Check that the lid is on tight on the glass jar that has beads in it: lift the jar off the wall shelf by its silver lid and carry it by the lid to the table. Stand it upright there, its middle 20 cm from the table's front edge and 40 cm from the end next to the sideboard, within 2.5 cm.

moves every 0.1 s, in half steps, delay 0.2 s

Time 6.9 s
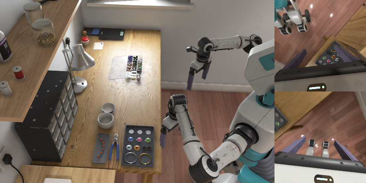C545 R588751522500600500573500568128e658697544 L545765437500600500427500432128e561709364

hold
R500496500 L500498500
R500488500e500488500 L500488500e500488500
R500478500e500476500 L500478500e500476500
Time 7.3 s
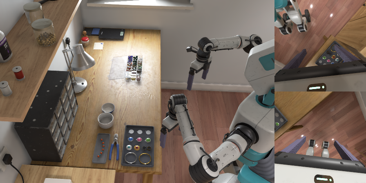C545 R588751522500600500573500568128e658697544 L545765437500600500427500432128e561709364

R500468500e500466500 L500468500e500466500
R500460500e500462500 L500460500e500460500
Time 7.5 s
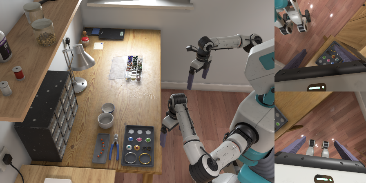C545 R587749522500600500573500568128e658696544 L545763437500600500427500432128e561708364

R500450500e500456497 L500450500e502454501
R500452500e500456497 L500452500e502454501
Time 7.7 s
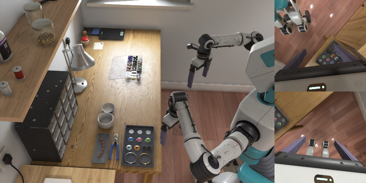C545 R587745522500600500573500568128e658692544 L545759437500600500427500432128e561704364

R500454500e498458499 L500454500e502456501
R500458500e500460500 L500458500e500458500
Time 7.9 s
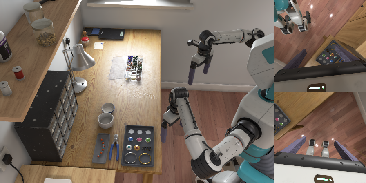C545 R587739522500600500573500568128e658687543 L545753437500600500427500432128e561699364

R500460500e500460500 L500458500e500460500
R500462500e500460500 L500462500e500462500
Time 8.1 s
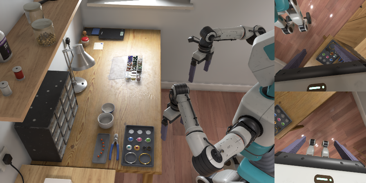C545 R587734522500600500573500568128e658682543 L545748437500600500427500432128e561694364

R500460500e500460500 L500462500e500462500
R500462500e500460500 L500462500e500462500
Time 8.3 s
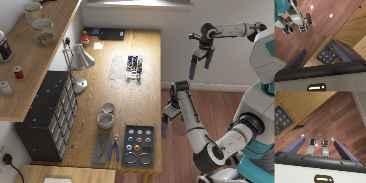C545 R587730522500600500573500568128e658678543 L545743437500600500427500432128e561690364

R500464500e500462503 L500464500e500462500
R500462500e500462503 L500462500e500460500
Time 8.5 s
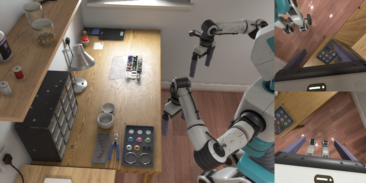C545 R587725522500600500573500568128e658673543 L545739437500600500427500432128e561685364

R500460500e500460500 L500460500e500460500
R500460500e500460500 L500460500e500460500
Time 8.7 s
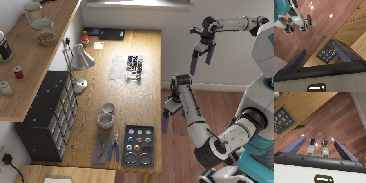C545 R587721522500600500573500568128e658669543 L545735436500600500427500432128e561681364

R500458500e500458500 L500458500e500460500
R500458500e500458500 L500458500e500458500
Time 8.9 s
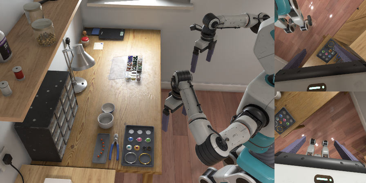C545 R587717522500600500573500568128e658665543 L545731436500600500427500432128e561677364

R500458500e500458500 L500458500e500458500
R500460500e500458500 L500458500e500458500
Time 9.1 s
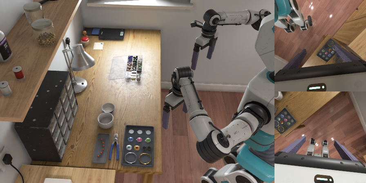C545 R587712522500600500573500568128e658660543 L545726436500600500427500432128e561672364

R500462500e500460500 L500460500e500460500
R500468500e500462503 L500468500e498464499
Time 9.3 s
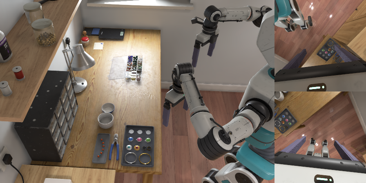C545 R587707522500600500573500568128e658656543 L545721436500600500427500432128e561667364

R500476500e502468504 L500478500e496472499
R500488500e500482503 L500488500
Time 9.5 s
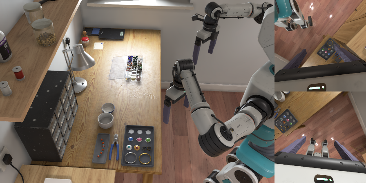C545 R587703522500600500573500568128e658651543 L545717436500600500427500432128e561663364

L500498500
hold
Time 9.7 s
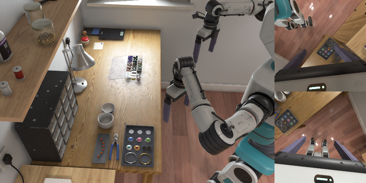C545 R588701522500600500573500568128e658647544 L545715436500600500427500432128e561660364

hold
hold
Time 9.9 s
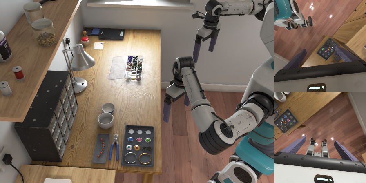C545 R587701522500600500573500568128e658647544 L545715436500600500427500432128e561659364

L500498500500500500476
L494498500502502504500
L487498500502506510500
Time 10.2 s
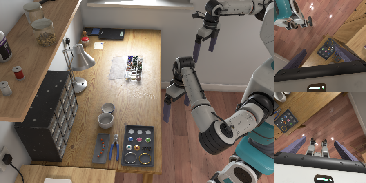C545 R587701522500600500573500568128e658647544 L545715436500600500427500432128e561659364

L474498499504512517500
L462496499506518524500
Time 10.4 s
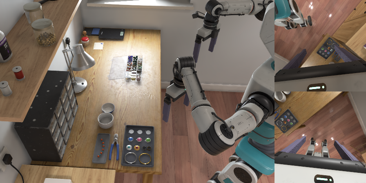C545 R587701522500600500573500568128e658647544 L544715437498600501426499433127e561660364

L446494498507524532500
L435488499504528541500e500548479
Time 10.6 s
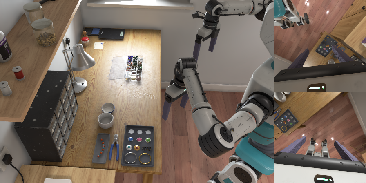C545 R588701522500600500573500568128e658647544 L541715436491600503423495437104e561662363

L425482501502532547500e511534475
L419476502500536552500e524520473
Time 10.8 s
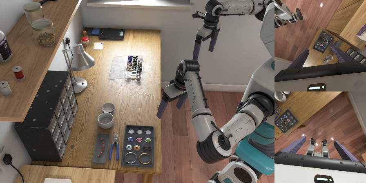C545 R587701522500600500573500568128e658647544 L534714436478597507418486444104e560667361

L417470505496536554500e530506471
L415464506493534554500e533494473
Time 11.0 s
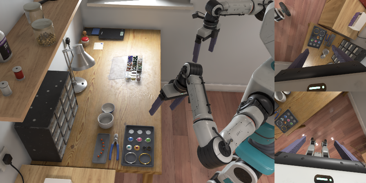C545 R587701522500600500573500568128e658647544 L526712437462592512416471455104e561671358

L417458510488534553500e531490476
L419454512484532555500
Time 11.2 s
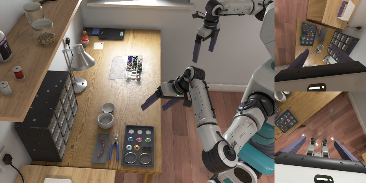C545 R587701522500600500573500568128e658647544 L516708437446582517418453467104e564672355

L419448515481530555500
L419444517477528554500
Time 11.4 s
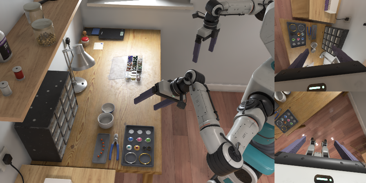C545 R587701522500600500573500568128e658647544 L507704439433571521426436480104e567671353

L421440519473526553500
L422434523470524553500
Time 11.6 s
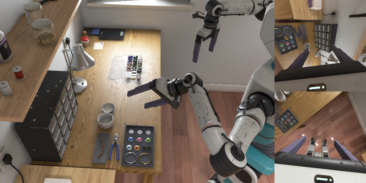C545 R587701522500600500573500568128e658647544 L498698440422557524440420494104e569670352

L424430524467520551500
L424428527464518548500
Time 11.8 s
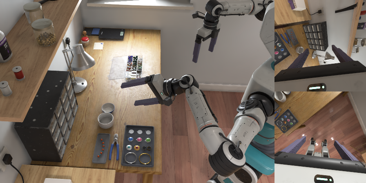C545 R587701522500600500573500568128e658647544 L490691443414544527457410508104e568670352

L426426531461514548500
L430426532460512547500
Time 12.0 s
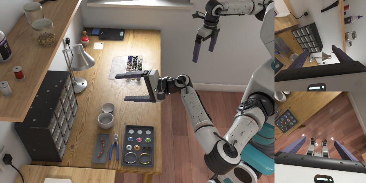C545 R588701522500600500573500568128e658647544 L482683445409531528475406523104e566671354

L431426531458508543500e431616559
L431426528458504540500e429632582
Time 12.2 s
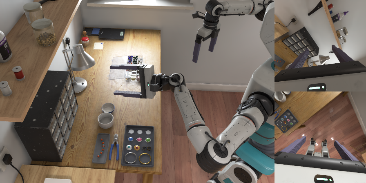C545 R587701522500600500573500568128e658647544 L474675449406518530494408538104e561675358

L431430531456502536500e442596592
L436426535454500535500
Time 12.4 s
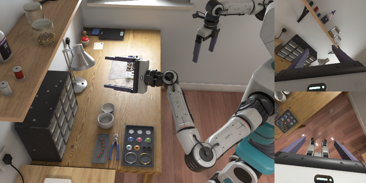C545 R588701522500600500573500568128e658647544 L466667452405509530509416553104e553687364

L437426536454500532500
L436430537454498529500
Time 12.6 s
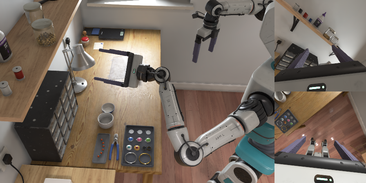C545 R587701522500600500573500568128e658647544 L459660456405501530520428566104e547698374

L433434538452496525500
L432436536451496524500
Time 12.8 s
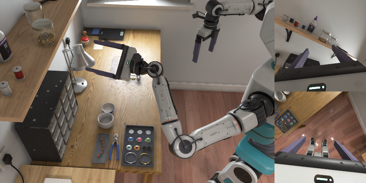C545 R588701522500600500573500568128e658647544 L452652460405496530527443578104e542700383

L434444533455498522500
L438454529459496517500
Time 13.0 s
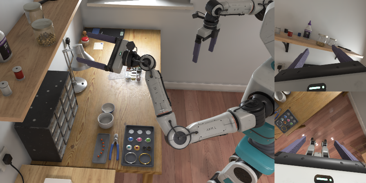C545 R587701522500600500573500568128e658647544 L444644464405492529530462587104e539699392

L446466522465496512500
L456478517474498509500
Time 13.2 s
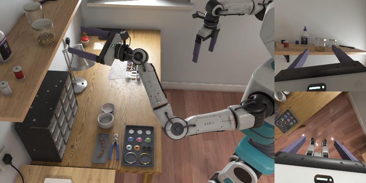C545 R587701522500600500573500568128e658647544 L437639468405490530531480593104e537695400

L468488509485500505500
L480496504492500503500
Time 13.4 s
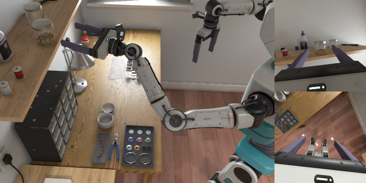C545 R587701522500600500573500568128e658647544 L432635470405490530530493595104e536690406

L492500503496500502500
hold
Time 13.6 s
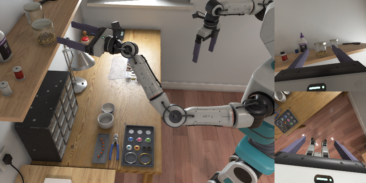C545 R587701522500600500573500568128e658647544 L429634471405489530530499595104e536687409

hold
L500500497
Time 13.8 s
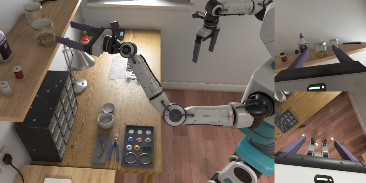C545 R587701522500600500573500568128e658647544 L428634472405489530531500595104e536687410

hold
hold
L493508502
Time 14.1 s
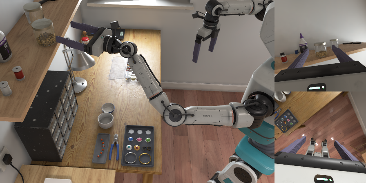C545 R587701522500600500573500568128e658647544 L428634472405489530530500595104e536687410

L482516506500498503500
L468526509502498507500
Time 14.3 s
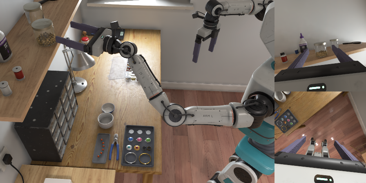C545 R587701522500600500573500568128e658647544 L428634471405489530530500595104e536687410

L457532513502500510500
L451532514502500510500
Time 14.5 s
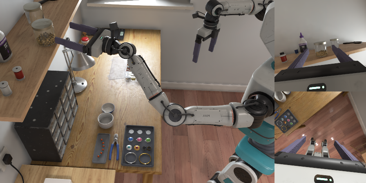C545 R588701522500600500573500568128e658647544 L427636472405488530530500595104e536687411

L450526512503500508500
L454520513
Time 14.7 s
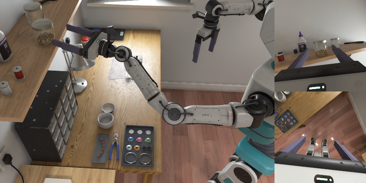C545 R587701522500600500573500568128e658647544 L422639473406485530530500595104e536689413

L460514513
L467508511
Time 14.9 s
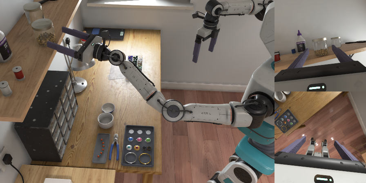C545 R587701522500600500573500568128e658647544 L416642475406481529530500595104e536689418

L475504508
L482502506
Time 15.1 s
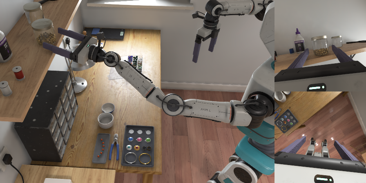C545 R587701522500600500573500568128e658647544 L412644476406481529530500595104e536685424

L489500504e522444548
L496500499e516462530
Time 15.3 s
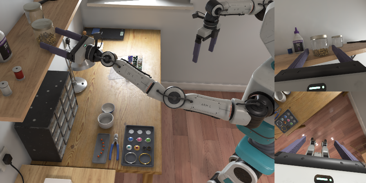C545 R587701522500600500573500568128e658647544 L409644477406481529530500595104e538680429

hold
hold
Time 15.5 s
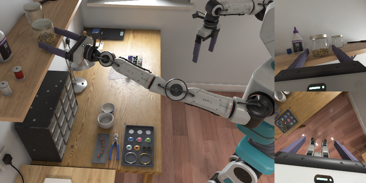C545 R587701522500600500573500568128e658647544 L407644478406481530530500595104e540674435

L498500499500500500497
L500500500
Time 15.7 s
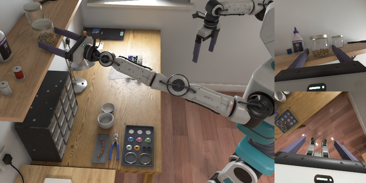C545 R588701522500600500573500568128e658647544 L407644478406481529530500595104e541673436

hold
hold
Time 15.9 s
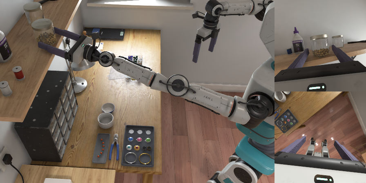C545 R587701522500600500573500568128e658647544 L407644477406481529530500595104e541673436

hold
L500500500500500500497
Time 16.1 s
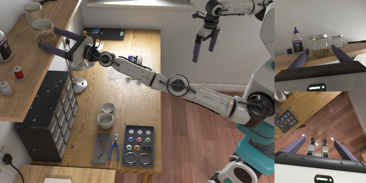C545 R587701522500600500573500568128e658647544 L407644477406481529530500595101e541673436

hold
L500500500500500500497
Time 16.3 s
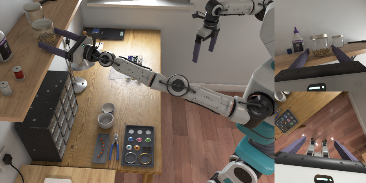C545 R587701522500600500573500568128e658647544 L407644477406481529530500595098e541673436

hold
L500500500500500500497
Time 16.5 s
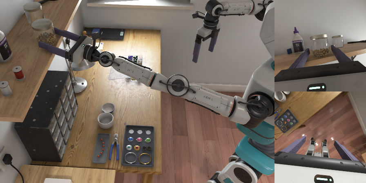C545 R587701522500600500573500568128e658647544 L407644477406481529530500595095e541673436

hold
L500500500500500500497
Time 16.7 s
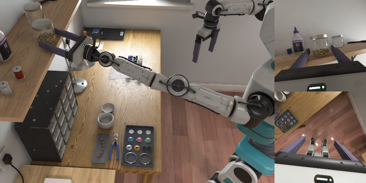C545 R587701522500600500573500568128e658647544 L407644477406481529530500595092e541673436

hold
L500500500500500500497
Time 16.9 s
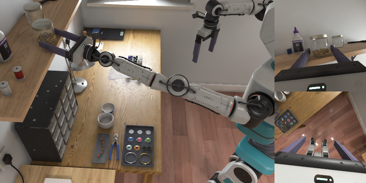C545 R587701522500600500573500568128e658647544 L407644477406481529530500595089e541673436

hold
L500500500500500500497
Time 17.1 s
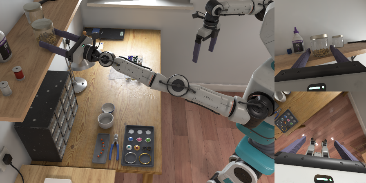C545 R587701522500600500573500568128e658647544 L407644477406481529530500595086e541673436

hold
L500500500500500500497
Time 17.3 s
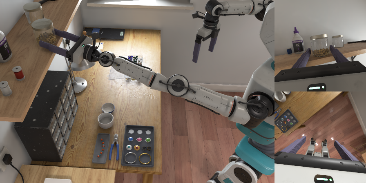C545 R587701522500600500573500568128e658647544 L407644477406481529530500595083e541673436

hold
L500500500500500500497
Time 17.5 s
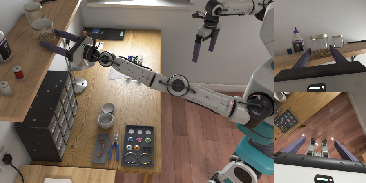C545 R587701522500600500573500568128e658647544 L407644477406481529530500595080e541673436

hold
hold
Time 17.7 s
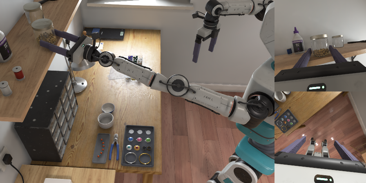C545 R587701522500600500573500568128e658647544 L407644477406481529530500595077e541673436

hold
L502502501e489520485
L506500500e482540466
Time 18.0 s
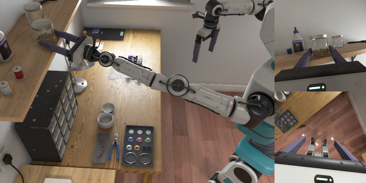C545 R587701522500600500573500568128e658647544 L407644477406481529530500595077e541673436

L508500494500500500497e483544462
L512500495
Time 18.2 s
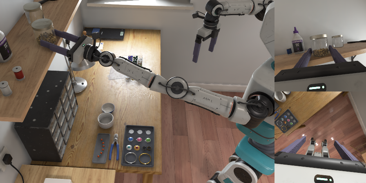C545 R588701522500600500573500568128e658647544 L408644478406481529530500595077e540675434

L513500498
L507500498500500500497
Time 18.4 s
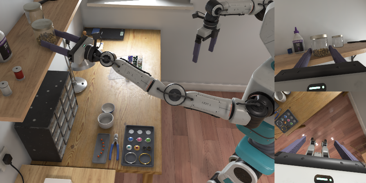C545 R587701522500600500573500568128e658647544 L409645477406481529530500595077e538680430

L503500500
hold
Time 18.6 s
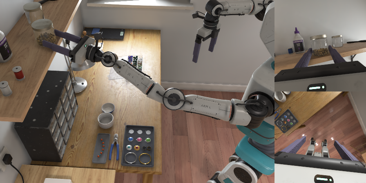C545 R587701522500600500573500568128e658647544 L410644477406481529530500595074e537683427

hold
hold
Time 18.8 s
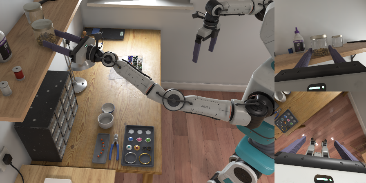C545 R587701522500600500573500568128e658647544 L410644477406481529530500595074e537683426

hold
hold
L500500500500500500521
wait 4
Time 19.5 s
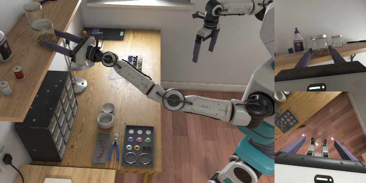C545 R587701522500600500573500568128e658647544 L410644477406481529530500595074e537684426

hold
L494500500
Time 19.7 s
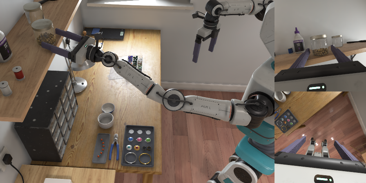C545 R587701522500600500573500568128e658647544 L410644477406481529530500595095e537684426

L487500502
L485500505
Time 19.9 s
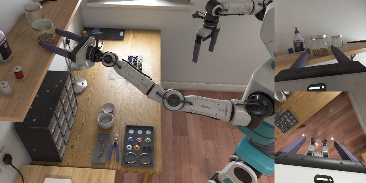C545 R587701522500600500573500568128e658647544 L410644477406481529530500595095e537684426

L489500504
hold
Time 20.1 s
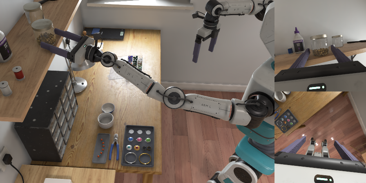C545 R587701522500600500573500568128e658647544 L409645477406481529530500595095e538681429

L498500499e508478515
Le507484514
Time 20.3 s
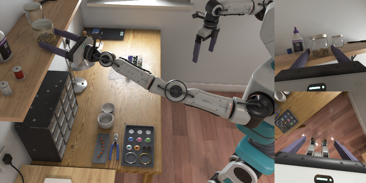C545 R587701522500600500573500568128e658647544 L407644477406481529530500595095e539676433

hold
hold
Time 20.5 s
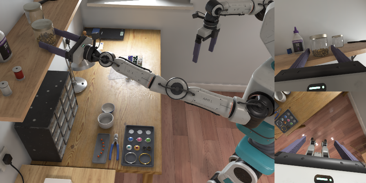C545 R587701522500600500573500568128e658647544 L407645477406481530530500595095e540674435

hold
L500500500500500500477
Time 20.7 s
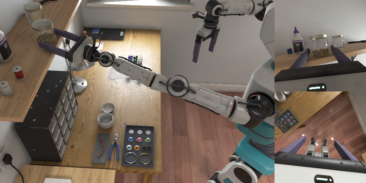C545 R588701522500600500573500568128e658647544 L407644477406481529530500595095e541673435

hold
hold
hold
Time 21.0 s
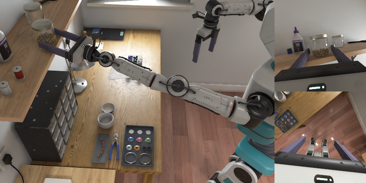C545 R587701522500600500573500568128e658647544 L407644477406481529530500595095e541673435

hold
hold
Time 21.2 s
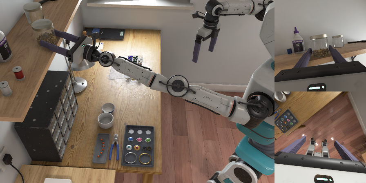C545 R587701522500600500573500568128e658647544 L407644477406481529530500595077e541673435

L498502499500500500494
hold
L500502500e492508493
Le492522482
L504502498
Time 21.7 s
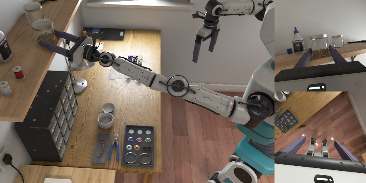C545 R588701522500600500573500568128e658647544 L407644477406481529530500595077e540673435

L510502495
L511502496
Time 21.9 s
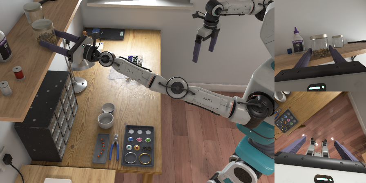C545 R588701522500600500573500568128e658647544 L408644477406481529530500595077e540675434

L510502498
L507502498
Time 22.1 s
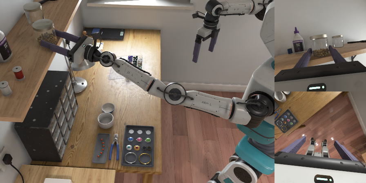C545 R587701522500600500573500568128e658646544 L409644477406481529530500595077e538680430

hold
hold
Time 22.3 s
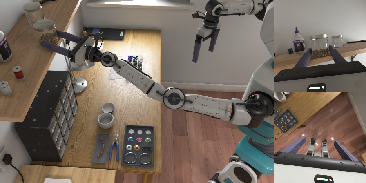C545 R588701522500600500573500568128e658646544 L410644477406481529530500595077e537683427

hold
L498502496500498500500
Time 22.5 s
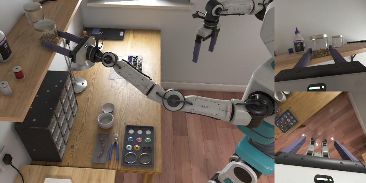C545 R588701522500600500573500568128e658646544 L410644476406481529530500595077e537684426

L499502489
L499502480500498500500
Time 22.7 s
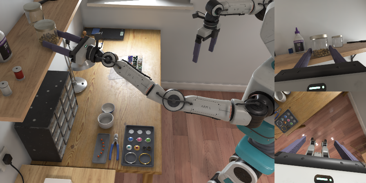C545 R588701522500600500573500568128e658646544 L410644476406481529530500595077e537684426

L498502469500496500500
L498502459500494500500
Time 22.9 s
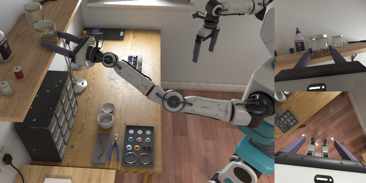C545 R588701522500600500573500568128e658646544 L410644475406481528529500596077e537684425

L499502452500494500500
L498502448500492500500
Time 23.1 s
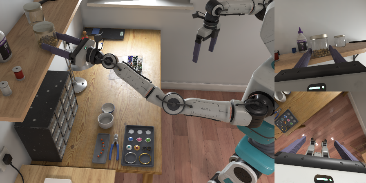C545 R588701522500600500573500568128e658646544 L410644471406481527527500596077e536685423

L499502446500492500500
L499502449500494500500
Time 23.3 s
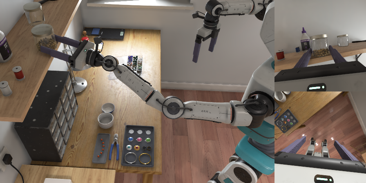C545 R588701522500600500573500568128e658646544 L410644466405481524525500597077e536687419

L498502453500494500500
L499502462500494500500
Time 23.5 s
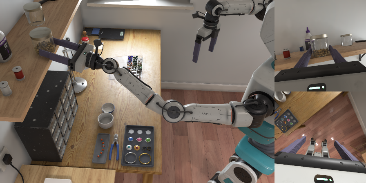C545 R588701522500600500573500568128e658646544 L410644460404481522522500598077e536689416

L499502470
L497502479500498500500
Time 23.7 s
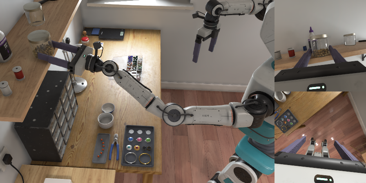C545 R588701522500600500573500568128e658646544 L410644455404481520520500598077e536689412

L497502485500498500526
hold
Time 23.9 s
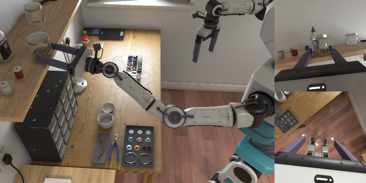C545 R588701522500600500573500568128e658646544 L410644452404481519519500598077e536690410

hold
hold
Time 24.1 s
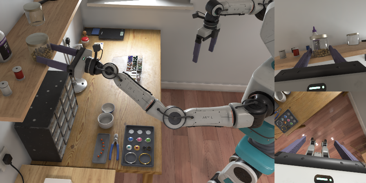C545 R588701522500600500573500568128e658646544 L410644451404481518518500598077e536690409

L502498501500500500500
hold
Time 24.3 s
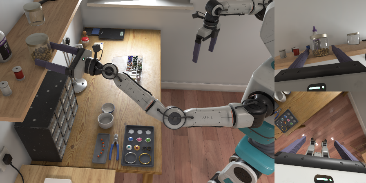C545 R587701522500600500573500568128e658646544 L410645451403481518518500598103e536690409

L500496500
L499490502
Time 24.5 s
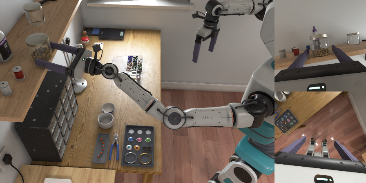C545 R587701522500600500573500568128e658646544 L410645451403481518518500598103e536690409

L499480502500500497500
L497464500500500494500
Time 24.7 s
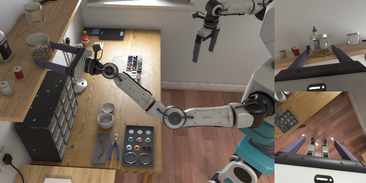C545 R587701522500600500573500568128e658646544 L410644451403481518518500598103e536690409

L497452500498500493500
L494450500498500493500
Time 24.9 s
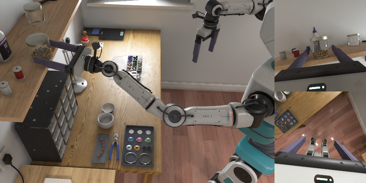C545 R587701522500600500573500568128e658646544 L409641451403482518518500598103e536688410

L492458501500500494500
L494470500498500496500
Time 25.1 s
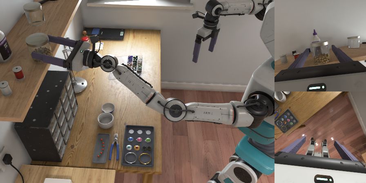C545 R587701522500600500573500568128e658646544 L409636451403485518518500598103e536683413

L497482500
L498492499
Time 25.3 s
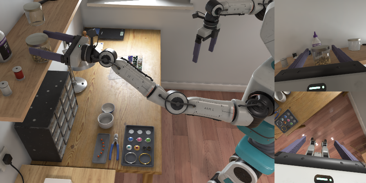C545 R587701522500600500573500568128e658646544 L408632451403487518518500598103e537676416

hold
L498500499
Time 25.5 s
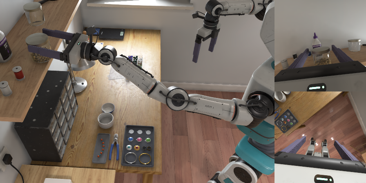C545 R587701522500600500573500568128e658646544 L408630451402488518518501598103e537673418

hold
hold
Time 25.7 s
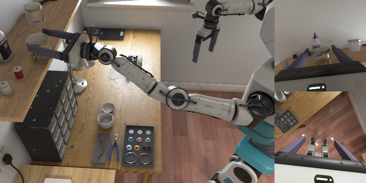C545 R587701522500600500573500568128e658646544 L408630451402488518518501598103e537673418

L496500502501500498500
L493498505501500498460
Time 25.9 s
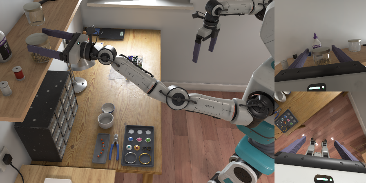C545 R587701522500600500573500568128e658646544 L408630451402488518518500598103e537672419

L496498505500500500460
L499500502500500500460
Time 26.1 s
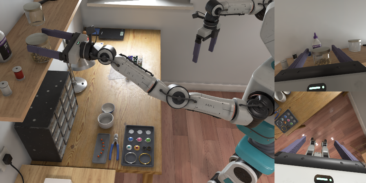C545 R587701522500600500573500568128e658646544 L407630451402488518518500598103e538671419

L500502497500500500460
L500500500500500500460
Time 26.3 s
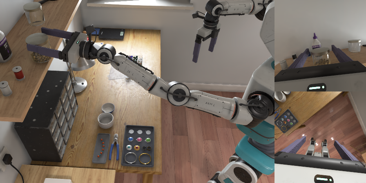C545 R588701522500600500573500568128e658646544 L407630452402488518518500598091e538670421

L500500500500500500490
L500500500500500500490
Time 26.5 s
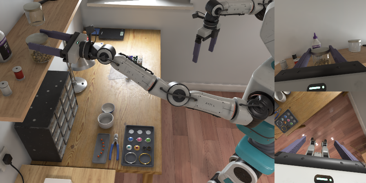C545 R587701522500600500573500568128e658646544 L407630452402488518518500598079e538670421

L501496498500500500490
L503492500
L506486500
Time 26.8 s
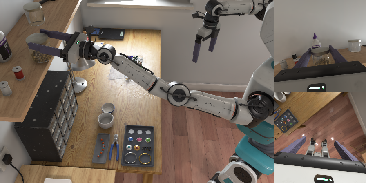C545 R587701522500600500573500568128e658646544 L407630452402488518518500598079e538670421

L508482499
L510482498
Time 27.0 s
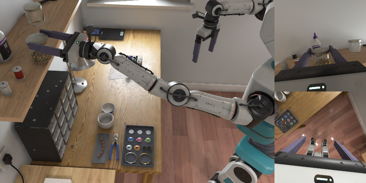C545 R587701522500600500573500568128e658646544 L407630451402489518518500598079e538669421

L507486498
L504492498
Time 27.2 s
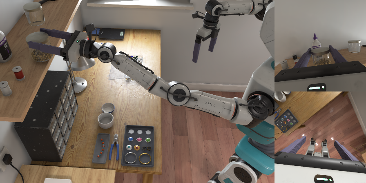C545 R587701522500600500573500568128e658646544 L408628451402489518518500598079e538669421

hold
hold
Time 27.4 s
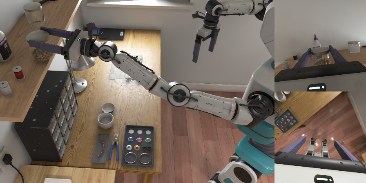C545 R587701522500600500573500568128e658646544 L408627451402489518518500598079e538669420

hold
L511498499
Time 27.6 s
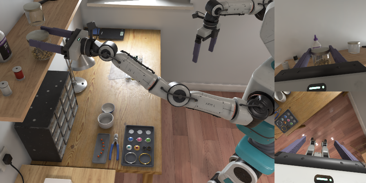C545 R587701522500600500573500568128e658646544 L409626451402488518518500598079e538669420

L527496497
L548494491
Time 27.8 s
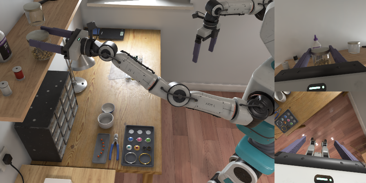C545 R587701522500600500573500568128e658646544 L409626451402488518518500598079e538669420

L566492488
L586494487
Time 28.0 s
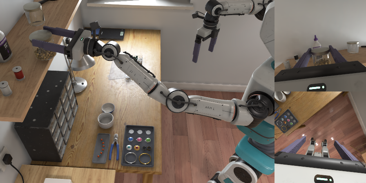C545 R587701522500600500573500568128e658646544 L413626451402488518518500598079e537673416

L601498487
L607508492
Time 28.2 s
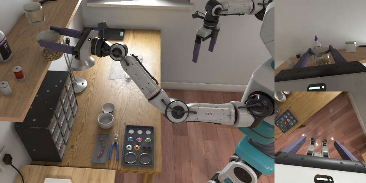C545 R587701522500600500573500568128e658646544 L421625449402488518518500598079e536679408

L605522501
L595542513
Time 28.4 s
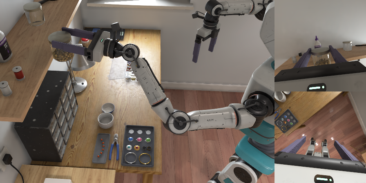C545 R587701522500600500573500568128e658646544 L432625448402488518518500598079e537684399

L583560524
L566576533
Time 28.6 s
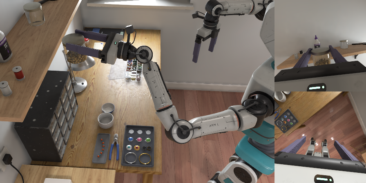C545 R587701522500600500573500568128e658646544 L444629448402488518518500598079e539687391

L551584542
L536590547500498500500
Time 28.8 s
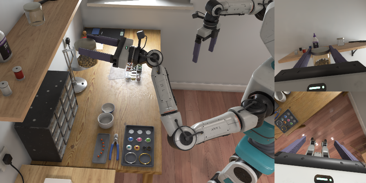C545 R587701522500600500573500568128e658646544 L452636451402488518518500598079e541689385

L526594549
L524594552
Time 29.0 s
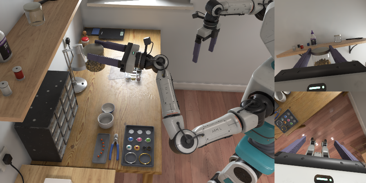C545 R587701522500600500573500568128e658646544 L458645456402488518518500598079e542692382

L525594551
L525594551
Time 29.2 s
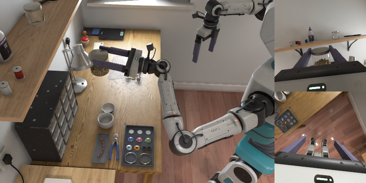C545 R587701522500600500573500568128e658646544 L460656461402488517517500598079e542695382

L524594549e493526526
L522592551e494530529
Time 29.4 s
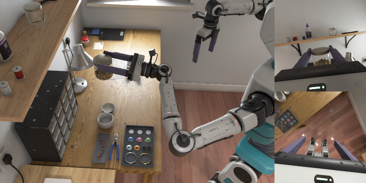C545 R587701522500600500573500568128e658646544 L463667467402488517517500598079e542698384

L522590551
L524594549
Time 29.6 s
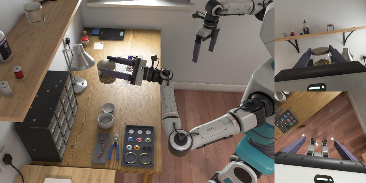C545 R587701522500600500573500568128e658647544 L466677472402488517517500598079e541701387

L525592551
L525592551
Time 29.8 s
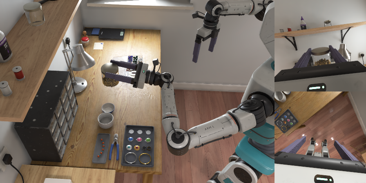C545 R587701522500600500573500568128e658647544 L468687478402488517517500598079e541705391

L525594551
L524594549
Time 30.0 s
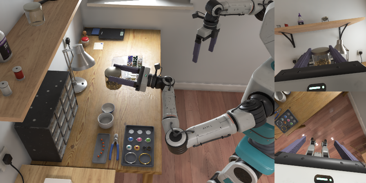C545 R587701522500600500573500568128e658647544 L471698483402488517517500598079e541711396

L525592551
L525592551
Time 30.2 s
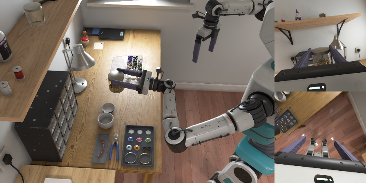C545 R587701522500600500573500568128e658647544 L474708489402488517517500598079e541716401

L525592551
L524592549e521538555
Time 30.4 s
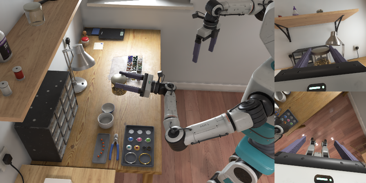C545 R587701522500600500573500568128e658647544 L477718494402488517517500598079e543722406

L526594549e524536558
L526592549
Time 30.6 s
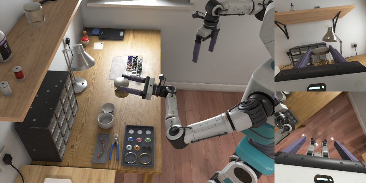C545 R587701522500600500573500568128e658647544 L479729500402488517517500599079e545727412

L524594549
L520596544
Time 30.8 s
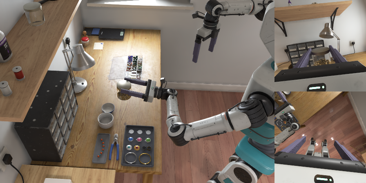C545 R587701522500600500573500568128e658647544 L482739505402487517517500599079e548731419

L520598538
L516596530
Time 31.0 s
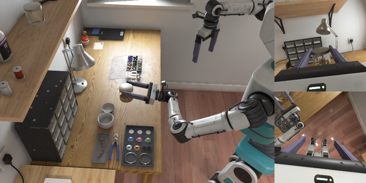C545 R587701522500600500573500568128e658647544 L485750511402487517517500599079e552735426

L512590523
L507578514500500497500
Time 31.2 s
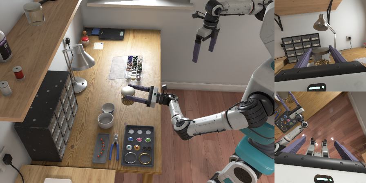C545 R587701522500600500573500568128e658647544 L487761515402487517517500598079e557739432

L505568507
L502554501
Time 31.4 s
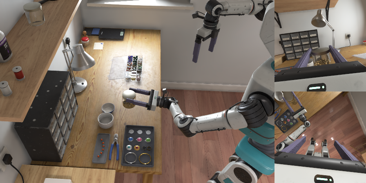C545 R587701522500600500573500568128e658647544 L488770517402487517517500598079e563742439

L502542501
L500530500
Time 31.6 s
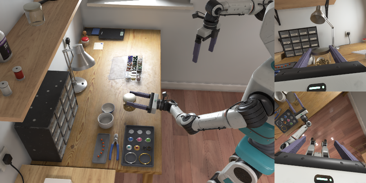C545 R587701522500600500573500568128e658647544 L488777517402488517517500598079e568744444

L499520502
L500512500
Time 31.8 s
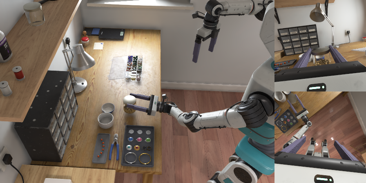C545 R587701522500600500573500568128e658647544 L488782517402488517517500598079e571745447

L500508500
L500506500
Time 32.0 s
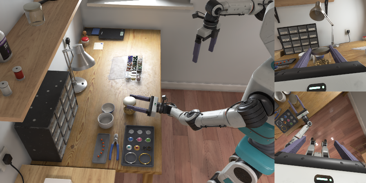C545 R587701522500600500573500568128e658647544 L488783518402488517517500598079e574745450

L500504500
hold
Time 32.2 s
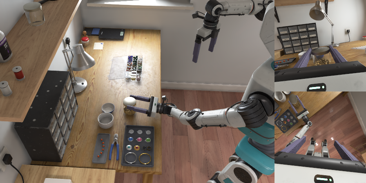C545 R587701522500600500573500568128e658647544 L488784518402488517517500598079e575745451

hold
hold
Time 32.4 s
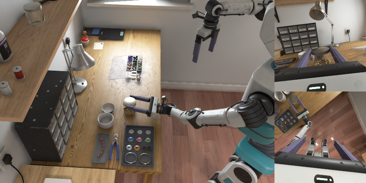C545 R587701522500600500573500568128e658647544 L488785518402488517517500598079e576744452

L500502500500500500536
hold
hold
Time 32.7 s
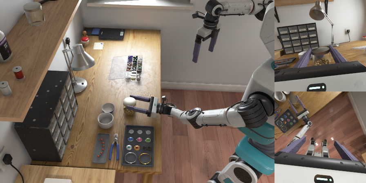C545 R587701522500600500573500568128e658647544 L488785518402488517517500598079e576744453

hold
hold
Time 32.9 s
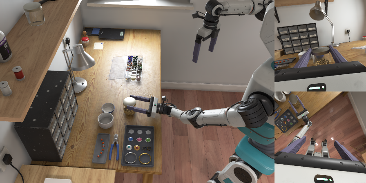C545 R588701522500600500573500568128e658647544 L488785518402488517517500598087e577744453

hold
L501498498
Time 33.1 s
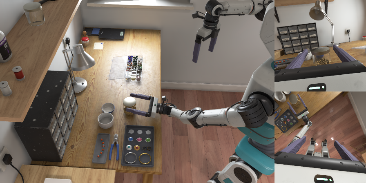C545 R587701522500600500573500568128e658647544 L488785518402488517517500598115e577744453

L504494498
L508486499
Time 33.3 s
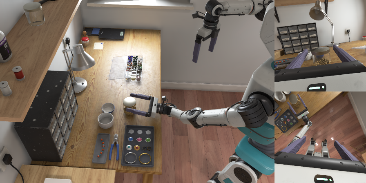C545 R587701522500600500573500568128e658647544 L488785518402488517517500598115e577744453

L514476499
L522468496
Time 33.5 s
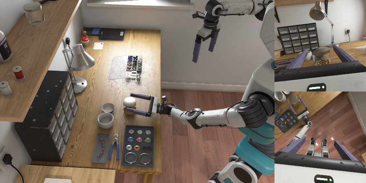C545 R587701522500600500573500568128e658647544 L489784517402488517517500598115e575745451

L529458494
L535450493
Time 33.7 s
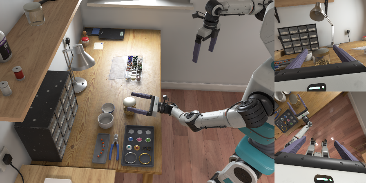C545 R587701522500600500573500568128e658647544 L490782517402488517517500598115e572745447

L543442493e469494460
L548440494
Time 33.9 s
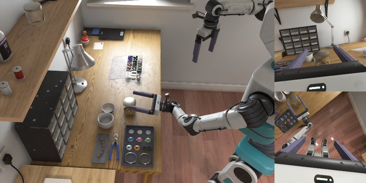C545 R587701522500600500573500568128e658647544 L493778517402489517517500598115e569746442

L545446494
L536456494
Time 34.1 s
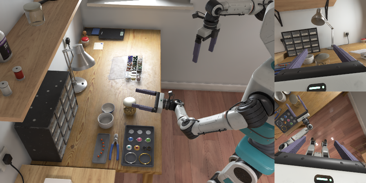C545 R587701522500600500573500568128e658647544 L498771516402489517517500598115e565745437

L524470497
L513484498
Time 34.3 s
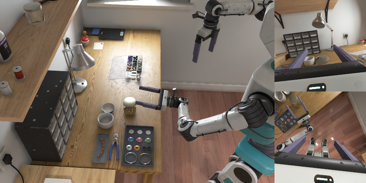C545 R587701522500600500573500568128e658647544 L503765515402489517518500598115e563745434

L506494500
hold
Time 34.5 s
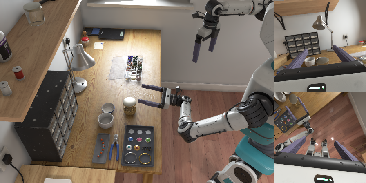C545 R587701522500600500573500568128e658647544 L506762514402489517517500598115e562744432

hold
hold
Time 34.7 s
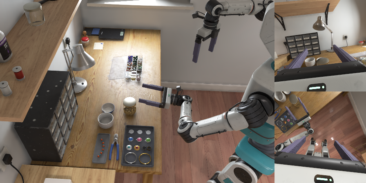C545 R587701522500600500573500568128e658647544 L507761514402488517517500598115e562745432

hold
hold
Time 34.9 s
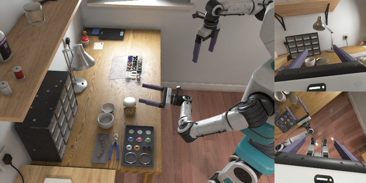C545 R587701522500600500573500568128e658647544 L507761514402488517517500598115e562745432

hold
hold
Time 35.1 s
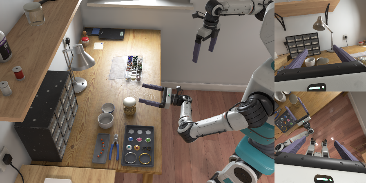C545 R587701522500600500573500568128e658647544 L507761514402488517517500598115e562745432

hold
hold
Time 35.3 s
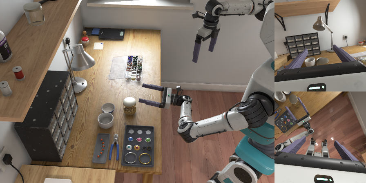C545 R587701522500600500573500568128e658647544 L507761514402488517517500598115e562745432

done
